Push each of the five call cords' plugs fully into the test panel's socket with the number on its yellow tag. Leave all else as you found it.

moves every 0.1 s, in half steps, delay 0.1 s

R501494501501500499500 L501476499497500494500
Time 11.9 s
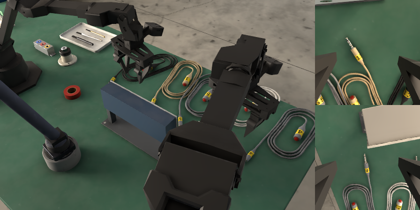C543 R538639374500600499432500573066 L475655444498600501432498573066

hold
R501492501504500499500
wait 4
L501474499
L501470499
L503468500
hold
L503468500
hold
L503470500497500491500
R500492503503498500500 L503468500497502491500
R496492510503486500500 L500460508496512490500
R490492521501468501500 L495452521492526489500
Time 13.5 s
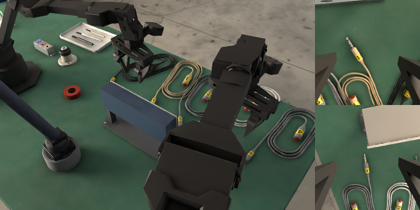C543 R538639374500600499431500572066 L475655444498600501433498574066

R482492536501442504500 L489446538489548486500
R474494550500420506500 L483440552488568484500
R469494557500404508500 L475442563486584486500
R468494562498396510500 L467448567487592490500
R469492563498392510500 L460452568487598490500
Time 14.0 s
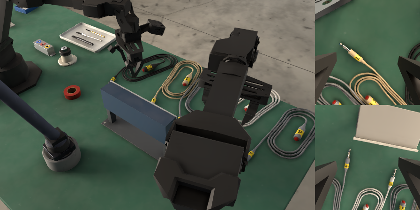C543 R534639381497600498406498535066 L472654452499600496468504595066

R469492563498392510500 L456454570487600493500
R469492563500392511500 L453456570487600493500
R469492563500392511500 L453458570487600493500
R472492563498392510500 L455460568487600490500
R472492563500392508500 L459460567485600484500
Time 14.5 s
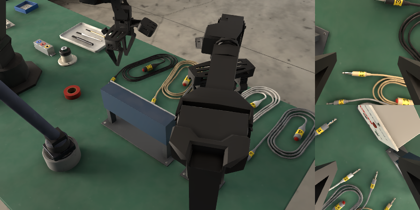C543 R528639393493599491411490455066 L463653466493599490544512589066

R472494563500392508500 L463462566485598478500
R470500564501392510500 L466462566484596474500
R469512569504392513500 L463462566482596473500
R469524574507394516500 L460464566481596474500
R469534574507394519500 L456464567481598477500
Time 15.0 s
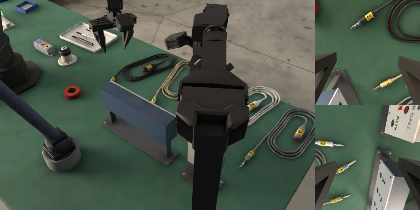C543 R523640404494599486459485410066 L457651477493598484588513545066

R470538573507394521500 L453466567481598480500
R470542567504394521500 L452468563482596481500
R472544563501394521500 L456468556483588480500
R470546562501394521500 L465470539485570481500
R469544563501392521500 L476470521489550483500
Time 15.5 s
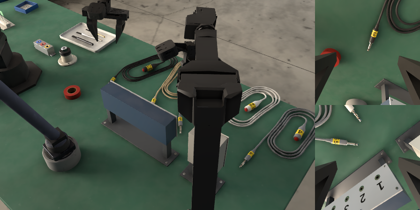C543 R518649416491598482533485407066 L449650489490597476598505478066

R470542564501392521500 L483472508493528487500
R470540564500394520500
R473540562501396518500
R476538556501404518500 L494474500499502493500
R481532549503424514500
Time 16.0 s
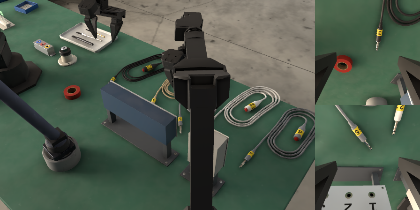C543 R512660428494596474591495460066 L447650490489596474593500462066

R488522539504446510500
R492510527
R497500517503486503500
hold
R498490507
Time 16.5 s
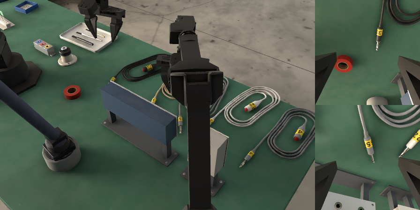C543 R510665433495596473598500482066 L447650490489596474592500462066

R498488504506498500493
R497486503510500499500
R496490501516502499479
R494508494516502499500
R493526490516502499470
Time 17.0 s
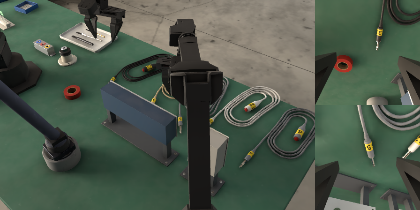C543 R510668433496596474598500482057 L447650490489596474592500462066

R493558484510502499500
R495582480503500497484
R496578482501500499500
R498566483
R499550482497500500500
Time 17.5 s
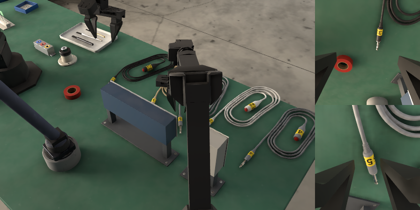C543 R510682429496597476598499481028 L447650490489596474592500462066

R498530483497500500500
R499514487
hold
hold
hold
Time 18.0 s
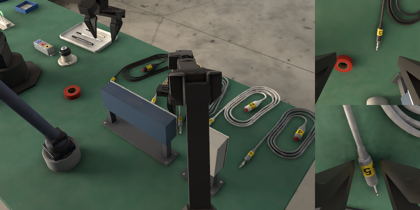C543 R510688426496596474598499481028 L447650490489596474592500462066

R499494501501500499472
hold
hold
hold
hold
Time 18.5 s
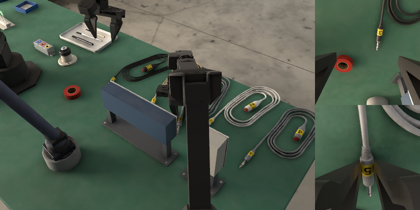C543 R510688426497596474598498481012 L447650490489596474592500462066

hold
R498488504
R498460510506500500500
R495430515510500502500
R480414522507502502500
R457406530506506503500
R427410545504522502500
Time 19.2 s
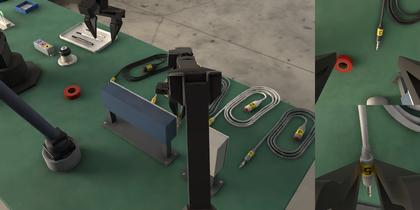C543 R509685427496596472598498480012 L447650490489596474593500462066

R403420560503540503500
R385434571500550503500
R378444575498552504500
R380444574498552504500
R388444568500550503500
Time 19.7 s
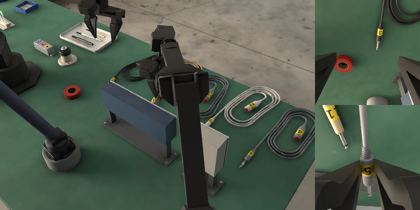C543 R490672438488596473588498453012 L447650490489596474593500462066

R408452552501536504500
R431460533504520504500
R453454520511508506500
R469444511518504505500
R480446502
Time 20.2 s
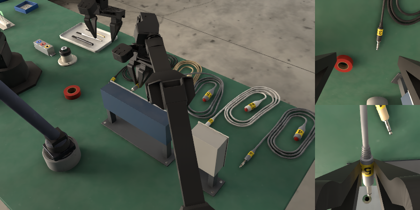C543 R476667446481596477577499436012 L447650490489596474593500462066

R489446497514500503500
R494440497
R496442498511500503500
hold
hold
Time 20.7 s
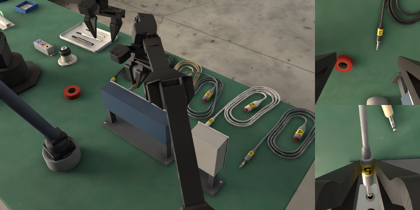C543 R475667445481596478577500436012 L447650490489596474593500462066

R493450501
R490452501514498503500
R486454497516500502500
R483454494
R482452490
R479450487
R482448487510498502500
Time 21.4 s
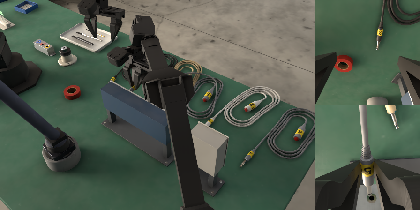C543 R473668444481596479577501436012 L447650490489596474593500462066

R483446488508498503500
hold
hold
hold
hold
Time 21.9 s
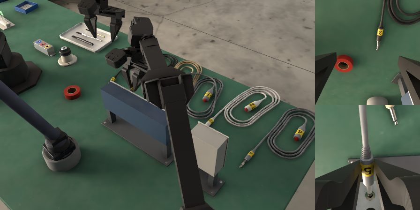C543 R472668442482596479577500436012 L447650490489596474593500462066

hold
hold
hold
R477450494510498504500
R468450489
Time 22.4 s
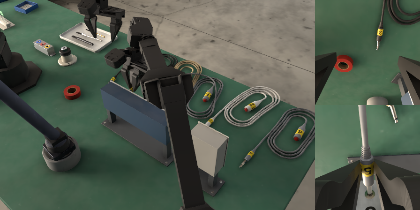C543 R472668442482596479577500436012 L447650490489596474593500462066

R465450487510496504500
R466450485
R464450482
R458452479510496507500
R441452470507492507500
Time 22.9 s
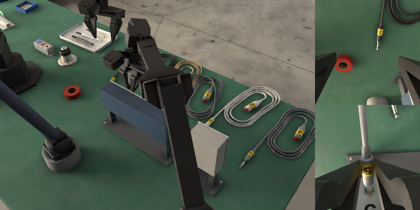C543 R471668440483596479577500436012 L447650490489596474593500462066

R424452462504488510500
R412452452503486511500
R402452441501484510500
R405452444
R415452454503484511500
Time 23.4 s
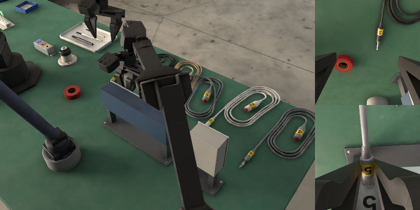C543 R468668437483596479577499436012 L447650491489596474593500462066

hold
R498476504506500503500 L501486499500500494500
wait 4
R498474504
R498472504
R498468504
hold
hold
hold
R498468504508500503516
hold
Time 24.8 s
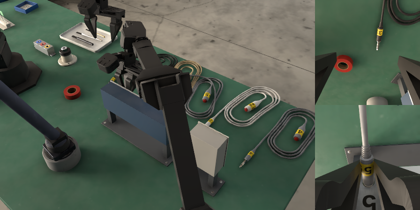C543 R468668437483596479577499436012 L447650491489596474593500462066

hold
hold
R500466503506500503500
R503466503503500503500
R508464503500500500500
R525452512
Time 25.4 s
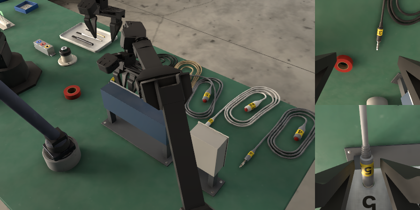C543 R468668437483596479577499436028 L447650490489596474593500462066

R546446522500494500500
R576454536503474500500
R601466545503452500500
R614482546504436499500
R609502545504436499500
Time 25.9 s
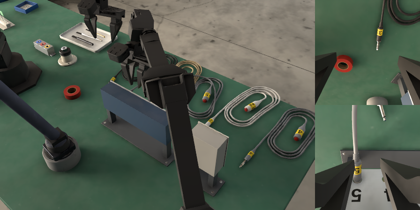C543 R477661441486596476584499446028 L447650490489596474593500462066

R571532548507454499500
R527562551511476500500
R498582547
R488584539508496500500
R488568525506496500500
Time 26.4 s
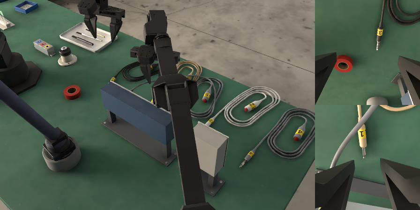C543 R489669449493597476596500472028 L447650490489596474593500462066

R490546515503496500500
R494522508
R498510507
hold
hold
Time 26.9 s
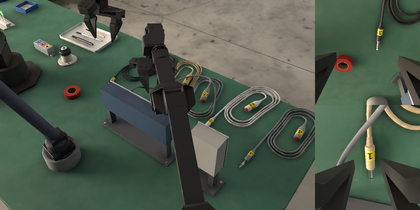C543 R487680452494597476597500474028 L447650490489596474593500462066

R501492504
R501490504
R501480507508504500500
R503470509514504500500
R503472509
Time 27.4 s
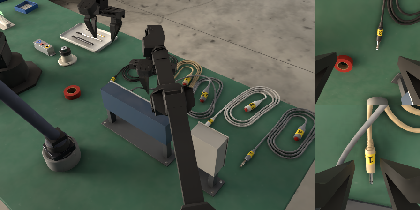C543 R487682452494597475597500474028 L447650490489596474593500462066

R503468509
R504476504511502500500
R506480500507502502500
hold
hold
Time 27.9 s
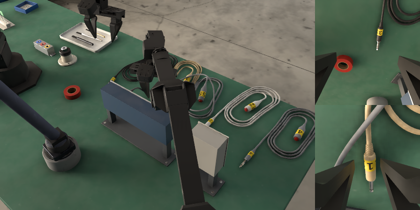C543 R488686451493597477596500473028 L447650490489596474593500462066

R504460507508502500500
hold
R505462509
R505468509
R506476506
R507478504
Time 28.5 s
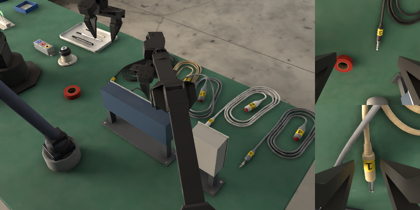C543 R488686450493597476596500473028 L447650490489596474593500462066

R507474507
hold
hold
R507464510508500500472
hold
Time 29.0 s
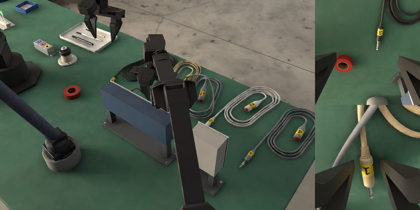C543 R488688450493597477596500473028 L447650490489596474593500462066

hold
hold
R504464510508502500500
hold
hold
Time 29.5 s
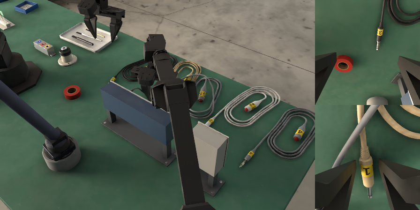C543 R488688450493597477596500473020 L447650490489596474593500462066

hold
R503462509
R501440510510502502500
R501414510513502502500
R511396500513504502500
R526386489517508503500
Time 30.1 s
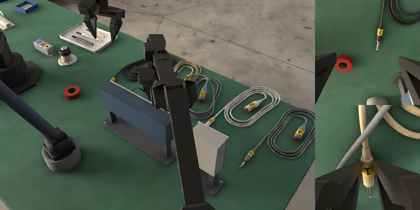C543 R488687449493597476596500473012 L447650490489596474593500462066

R550388463517522503500
R571400435516540502500
R587406414517548500500
R593412397516550499500
R593416394514548500500
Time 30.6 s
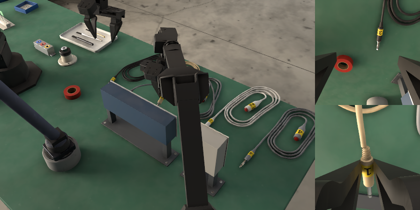C543 R497677441490598480591501458012 L447650490489596474593500462066

R587420397513546499500
R564430411510536499500
R536440424508522500500
R507452444
R487462463507502502500
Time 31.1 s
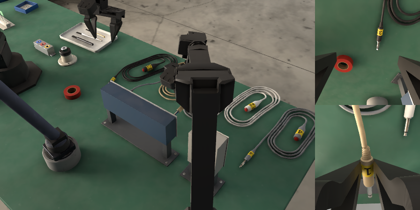C543 R512668422487598485577501436012 L447650490489596474593500462066

R482468478
R486470488
R492470494
R496470498508500500500
hold
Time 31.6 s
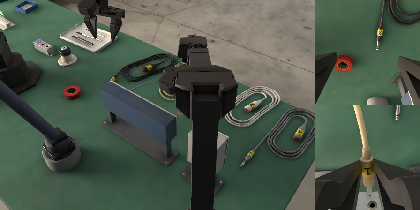C543 R511667416486598484576501435012 L447650490489596474593500462066

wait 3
R493470498507500502500
R489470494506498503500
R486468488504498504500
R483468486501496504500
R482468484504498504500
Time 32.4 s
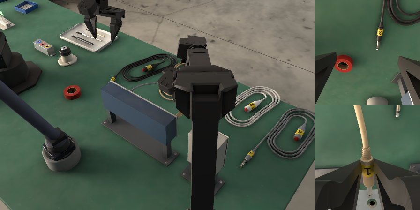C543 R510667415485597483577501436012 L447650490489596474593500462066

R482470487506500503500
R483470488
R485472493
hold
R489472500
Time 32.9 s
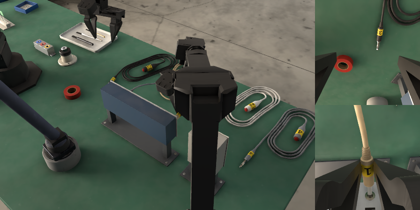C543 R508667412484597481577500436012 L447650490489596474593500462066

hold
hold
hold
R483472497508500500500
R476472490
R472474485507500502500
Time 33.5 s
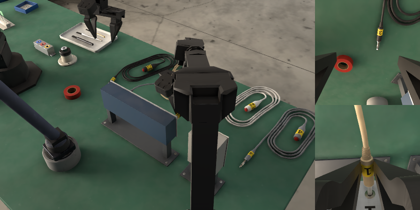C543 R507667412484597481577500437012 L447650490489596474593500462066

R468474484
R461476479504496504500
R457474478503496506500
R450476471500494506500
R444476465498492507500
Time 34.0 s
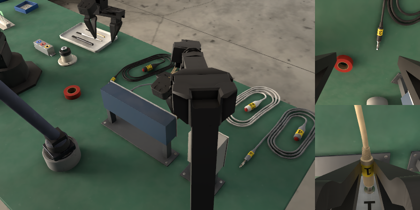C543 R506667410485597482577500436012 L447650490489596474593500462066

R448474469
hold
R457476478500494508500
hold
R459476481
R475474488503498506500
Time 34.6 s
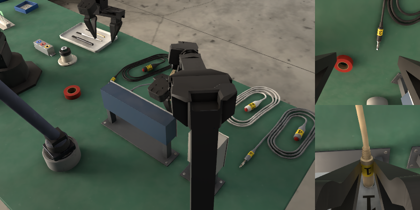C543 R504667408486597482577500437012 L447650490489596474593500462066

R493474496504500502517
R496474498
hold
hold
R503474506508502500500
R507462510
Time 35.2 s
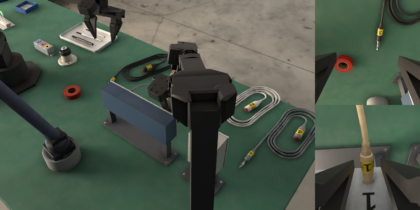C543 R503667407485597480578499437029 L447650490489596474593500462066

R514452514510502499500
R525446520506500500500
R539448526503500500500
R567452538500500500500
R594466549499502501500
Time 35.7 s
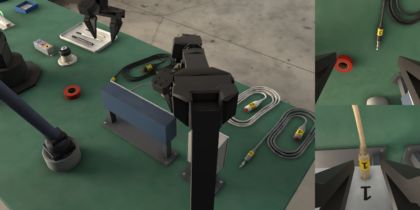C543 R508661410485597480578499437029 L447650490489596474593500462066

R613482558
R619496563501504501500
R602526566506504500500
R579556565510502499500
R564580558
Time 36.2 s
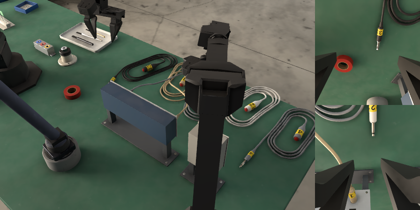C543 R527663421484597480577500436029 L447650490489596474593500462066

R554588548
R542576532504500499500
R529554519501500499500
R517530512500500500500
R508510509
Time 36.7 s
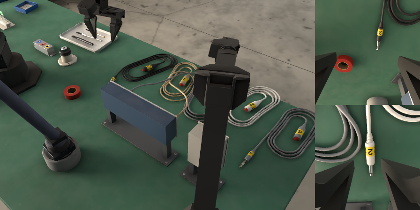C543 R534677426484597481577500436029 L447650490489596474593500462066

hold
hold
R500492506509502497496
R494498503511502497494
R490524496507502499500
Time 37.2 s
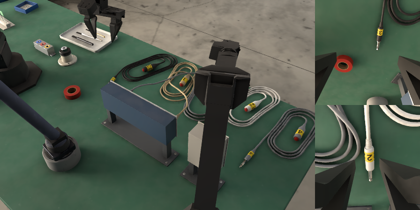C543 R534680426484597481577500436023 L447650490489596474593500462066

R489540491503500500500
R492536491500500500500
R495530489497500503500
R496520490
hold
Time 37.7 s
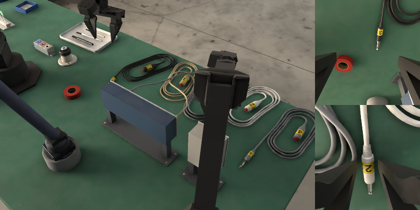C543 R533687424484597480576500436023 L447650490489596474593500462066

hold
R502506496
R504508496500500500478
hold
hold
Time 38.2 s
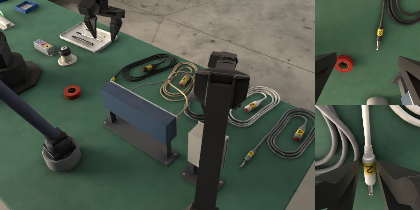C543 R532687424483597482577502436013 L447650490489596474593500462066

R511508492497500497500
R511502492
R511470495502502496500
R513432499504502496500
R511396497
R506358503
R498332507510500496500
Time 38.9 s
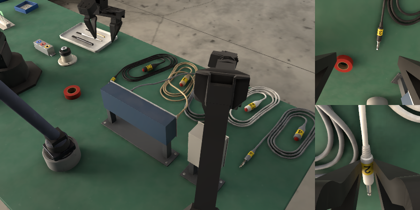C543 R533685423483596479576500435011 L447650490489596474593500462066

R489328505
R462344506511498497500
R433370511
R399404525516496499500
R378436534516496499500
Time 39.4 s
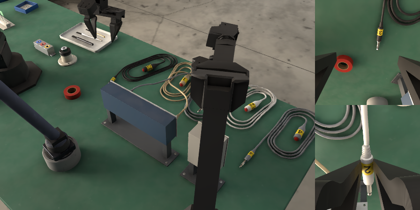C543 R529663423483596479576499435011 L447650490489596474593500462066

R371478530510496499500
R377510519504498499500
R404532512503498500500
R433544506501500501500
R463528499506500503500
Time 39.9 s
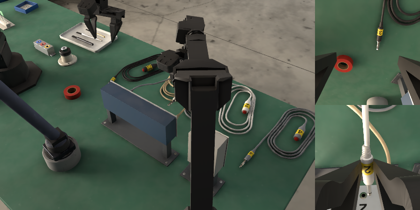C543 R507661427484597481577500436011 L447650490489596474593500462066

R479504492510500502500
R485488487
R485474484508500500500
R486464488
R489462491507500502500
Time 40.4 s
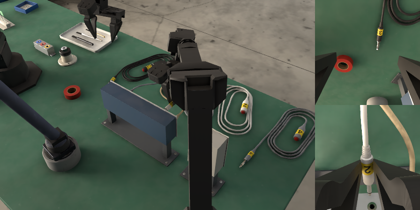C543 R503668425484597480577500436011 L447650490489596474593500462066

hold
hold
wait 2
R494464497
R492462494
R487460490510500499500
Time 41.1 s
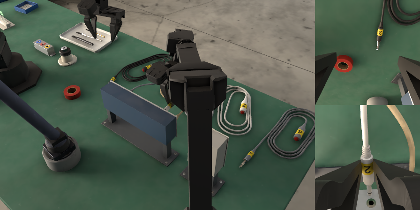C543 R502668423484597480577499436011 L447650490489596474593500462066

R485458487
R480460485511498500500
R480462485510498502500
R482464487
R485466490508500503500
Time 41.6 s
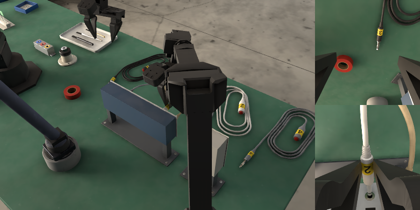C543 R500667421485597480577499436011 L447650490489596474593500462066

R487466493
hold
hold
hold
R485468493507498502500
R476468487507496502500
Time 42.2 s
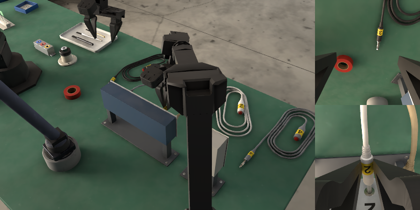C543 R498666419484597480577499436011 L447650490489596474593500462066

R472468482
R468470481
R462470478504494504500
R452470474503492506500
R444470468501490507500
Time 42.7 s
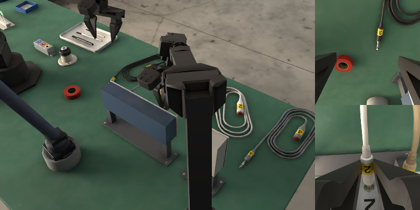C543 R497666417485597480577499436011 L447650490489596474593500462066

R437472461500488508500
R444472468
R450472474
hold
hold
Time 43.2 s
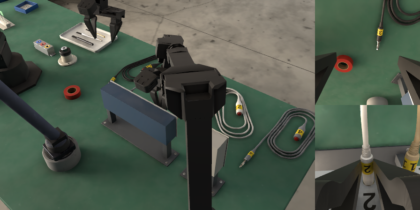C543 R495666415485597480578499437012 L447650490489596474593500462066

L504494496
L513524488499500496500
L525578468497500497500
L529634450496500501500
L525662440
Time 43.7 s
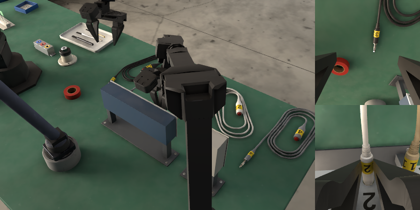C543 R495666415485597480578499437011 L450658488490596473593499462066

L514642448
L505594465
hold
hold
L500504494
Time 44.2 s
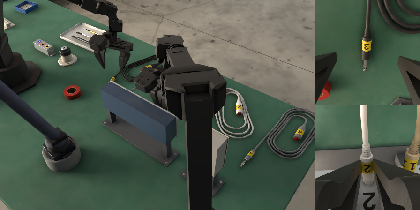C543 R495666415485597480578499437012 L451677481489596473593500462066

L500502494499500499477
L502512493
L503526492499500496462
L500540492
L499550493
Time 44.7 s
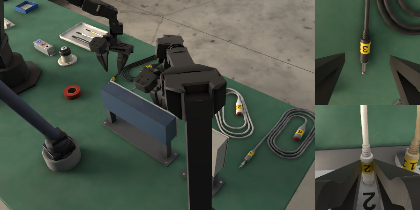C543 R495666415485597480578499437012 L452679481490596472593499463044

L495546491500500500500
L490536493
L492520494500500503500
L494510494
hold
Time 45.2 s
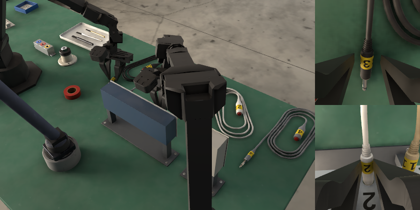C543 R495666415485597480578499437012 L451687480490596473593499463028

L499500496
R452472476 L499498496499500499472
R469472485501494507500
R490472496506498503517 L500496497
R497472497506500503500 L507472490499502496500
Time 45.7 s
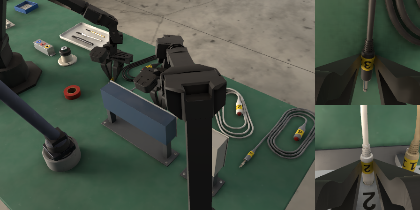C543 R495666415485597480578499437012 L450687480489595472593500463013

R499470499 L517438483499504490500
R506460506 L526402472497506489500
R510446510508502500500 L536366463497506486500
R524430510 L539340457496506482500
R544422505 L539332451495506483500
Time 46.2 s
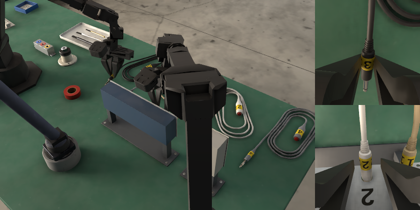C543 R495665414485597479578498437029 L452679476488595472592499461012

R575430489510504499500 L549354442493510484500
R602446474510506499500 L559386429492512486500
R625464460510510499500 L578420411490516481500
R637476449508510500500 L595458397489520477500
R644480445508512500500 L604480389486522474500
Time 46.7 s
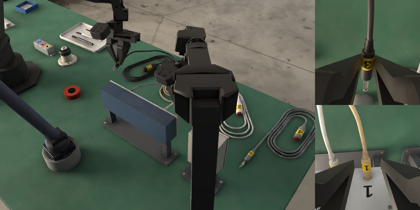C543 R514659410484597480576499435029 L464658463495595468588489454012

R645482444 L607488386485522476500
R647486442509512497500 L607490386485520476500
R647492442507512496500 L606490388486520477500
R635522450506512497500 L600492390486522477500
R621558461503510497500 L596492394485524476500
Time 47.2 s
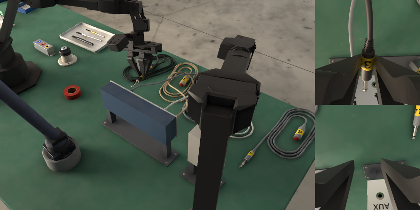C543 R539661401483597482572500430029 L483659445502592461580475445012

R605586465501508499500 L580502413488518479500
R591604462497508500500 L559512432490508484500
R569590462 L536500451493502484500
R543568467497502503500 L519474465493498481500
R522540479 L508458473
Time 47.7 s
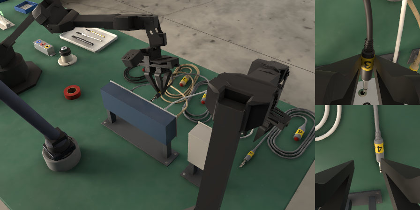C543 R557676394482597483568500427029 L495663432507590456573465441012

R509520489 L495456480
L489442486497500489500
L490436490
L493436493496500490500
L497436494496500490500
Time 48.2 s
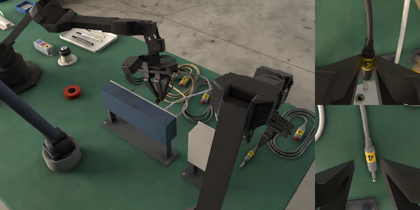C543 R558680392481596482569500427029 L494666429509589456573464442012

hold
hold
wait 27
L497438491495502489500
L493438487495504489500
L489438486493504490500
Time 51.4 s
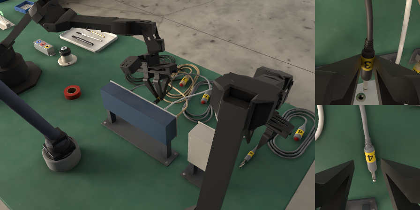C543 R558680392481596482569500427029 L494666429508590456573465442012

L486438486493504490500
L489438488
L493438490
hold
hold
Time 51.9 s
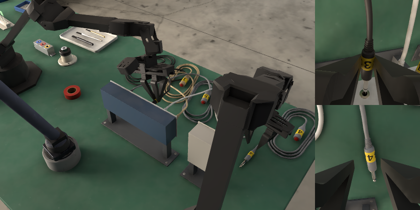C543 R558680392481596482569500427029 L492666428507589455573465441012

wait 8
L499436493496500487500
L496436487
L490436481
L488436481
L489438483496500490500
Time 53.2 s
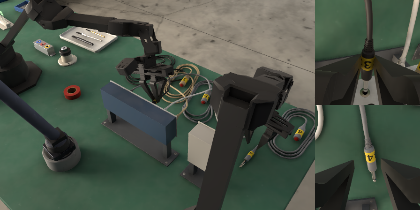C543 R558680392481596482569500427029 L491666427507589455573465441012

L492438486
hold
hold
hold
hold
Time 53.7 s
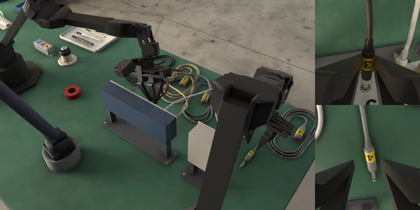C543 R558680392481596481569500427029 L489666425507589455573465441012

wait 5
L492438480495502489500
L485438467
L481438463
L478438460493504490500
L471438450493508493500
L464438440493510493500
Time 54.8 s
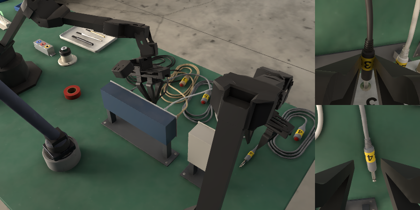C543 R558680392481596481569500427029 L489666425508589456573465442012

L466438441493512493500
L471438447
L471438447
hold
L469442444
L459462426490516498500
L448482408491520503500
L445486406
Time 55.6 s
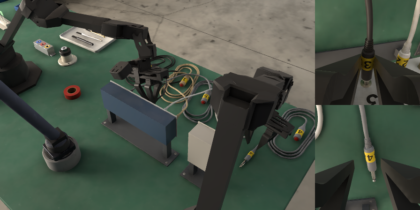C543 R558680392481596481569500427029 L488666423507590456573465441012

L445486406
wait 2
L433492393491522505500
L422492381490526507500
L420470380489524503500
L422446381487524498500
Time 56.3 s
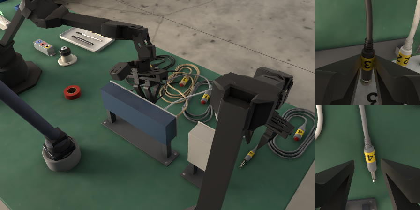C543 R558680392481596481569500427029 L487666422506590456573466440012

L420440380
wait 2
L432442391490522496500
L449446416492516494500
L480454459494508494500
L497458489496502493500
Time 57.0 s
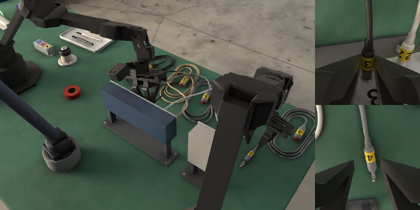C543 R558680392481596481569500427029 L486666421506590456573466441012

L502460496
L503460497
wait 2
R503510497503500497500
R502522493504498496500
R502534490
R500538492
R497532491500500500500 L503460497496500493500
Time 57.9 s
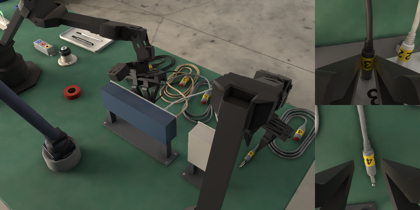C543 R558683391482597483569500428029 L486666421506590456573466441012

R497524491499500501500
R497514494
R499506496499500501500
hold
hold
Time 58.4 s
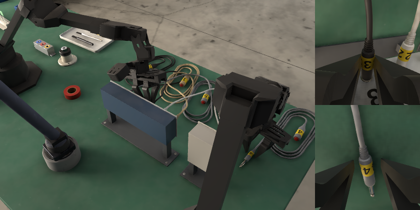C543 R558688390482597482569500428029 L486666421506590456573466441012

R500500500500500500472
R499494501 L503460497496500493516
R494470508501500499500
R484440518506500497500 L503456497
R471408528507498496500 L503434503496500490500
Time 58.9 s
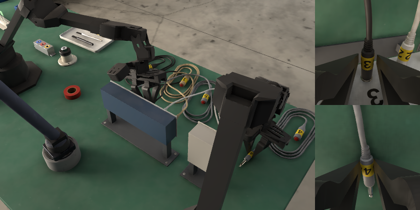C543 R557688390481596481569499428012 L486666421506589456573466441024

R460376539510496496500 L500412508495500489500
R448356544 L494398525
R442348547 L483388546496500490500
R434354552507496496500 L463394577504502493500
R424372559 L446406602514504497500
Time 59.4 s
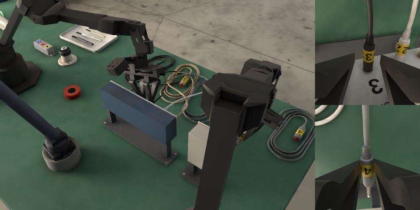C543 R549672394481596480570499429012 L485662424506589456572465440028

R409414570506494497500 L435414620520504500500
R396452583506494500500 L429418629521502499500
R388478588506492500500 L424422631520502500500
R382496591503492500500 L419426633518502499500
R378498589503492500500 L417428633520502500500
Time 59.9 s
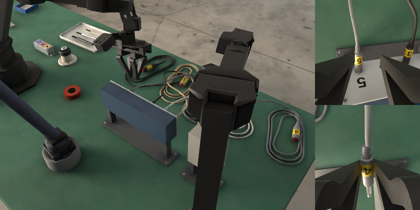C543 R533658406482596480571499430012 L473654445500594467572477435028

R376494591501492501500 L417432633520502500500
R375492589501492501500 L418434634520502500500
R375490589501492501500 L421434634521504499500
R377492588500492500500 L422436627521504499500
R378492587501490501500 L424442612520502500500
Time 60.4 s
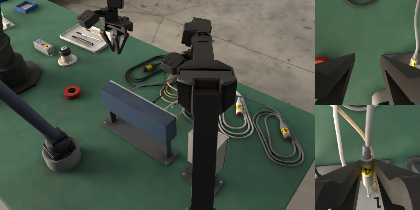C543 R510659423483596479574498433012 L458647469495598480571490431028

R384498581 L437450582514502497500
R394504574504492502500 L452458554510502496500
R415518565507496502500 L470466529
R439524555511498503500
R463510533514500503500 L487474507502500493500
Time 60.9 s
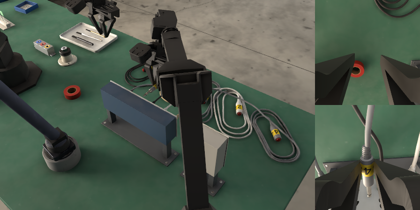C543 R488662438484596478577498436012 L448642485492599490570499429028

R477488517517500503500
R482476498
R485470487510500502500
R486456486508500503500
R489450488
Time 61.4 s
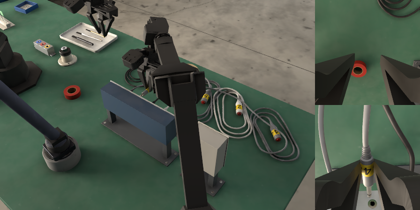C543 R485667440484597481577500436012 L447642485491599491570499429028

R493450493
R494452497510500502500
hold
hold
hold
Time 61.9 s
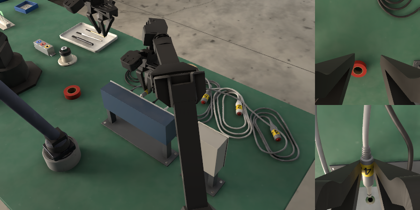C543 R484667438484597480577500436012 L447642485491599491570499429028

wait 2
R496454501
R492456500513498502500
R487458495
R482458493
R478456488
R478456485511498503500
R479454487
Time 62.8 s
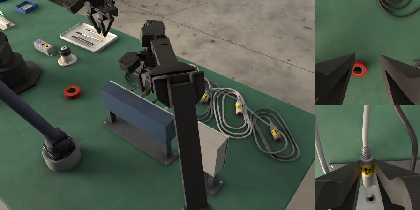C543 R482667436484597480577500436012 L447642485491599491570499429028

R483454488508498503500
hold
hold
R486454497
hold
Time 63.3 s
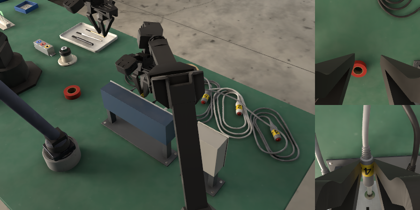C543 R481667434484597480577499437012 L447642485491599491570499429028

hold
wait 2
R477454494510496504500
R468454487
R462454481
R459456478510496504500
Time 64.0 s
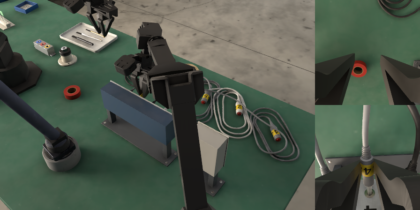C543 R480667434484597480578499437012 L447642485491599491570499429028

R445456469507492507500
R434456463504490507500
R425456456503486509500
R418454449501484510500
R422454453
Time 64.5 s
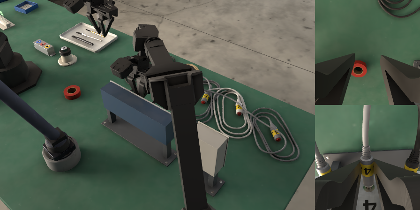C543 R478667431486597480578499437012 L447642485491599491570499429028

hold
R498480504504500502500 L500486500499500496500
R498480504504500502500
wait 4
R498478504
R498474504506500503500
R498472504
hold
hold
hold
R498472504507500502516
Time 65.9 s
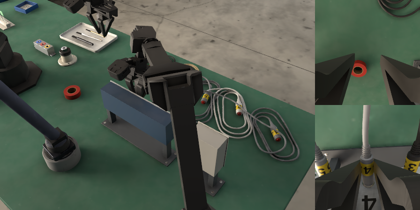C543 R477667429486597481578499437012 L447642485491599491570499429028

hold
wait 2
R498470504
R501452504
R507428504510500502500
R517402509514500497500
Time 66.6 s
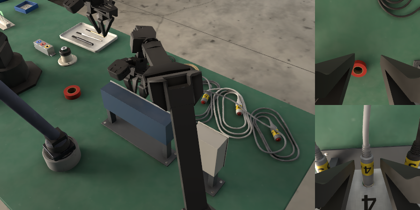C543 R477667429486597480578498437028 L447642485491599491570499429028

R528376515521500493500
R539350515529502489500
R545338512531502487500
R541348511533502488500
R531370509531502492500
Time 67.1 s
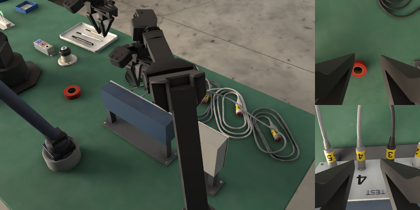C543 R482653431492599486578498437028 L447642485491599491570499429028

R518402507
hold
hold
hold
hold
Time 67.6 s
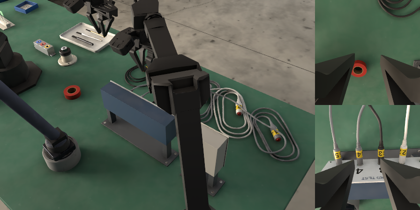C543 R485643432496600494578500437028 L447642485491599490570499429028

hold
hold
hold
hold
hold
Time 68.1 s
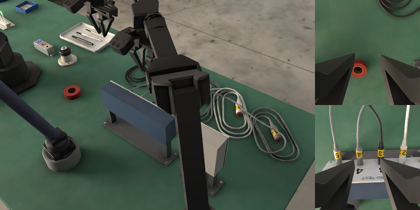C543 R485642432496600494578500437028 L447642485491599490570499429028

hold
hold
hold
hold
hold
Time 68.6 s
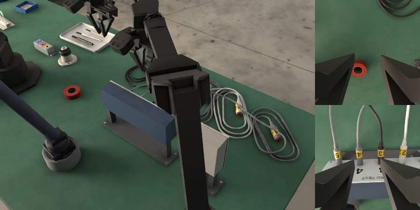C543 R485642432496600495578500437028 L447642485491599490570499429028

done
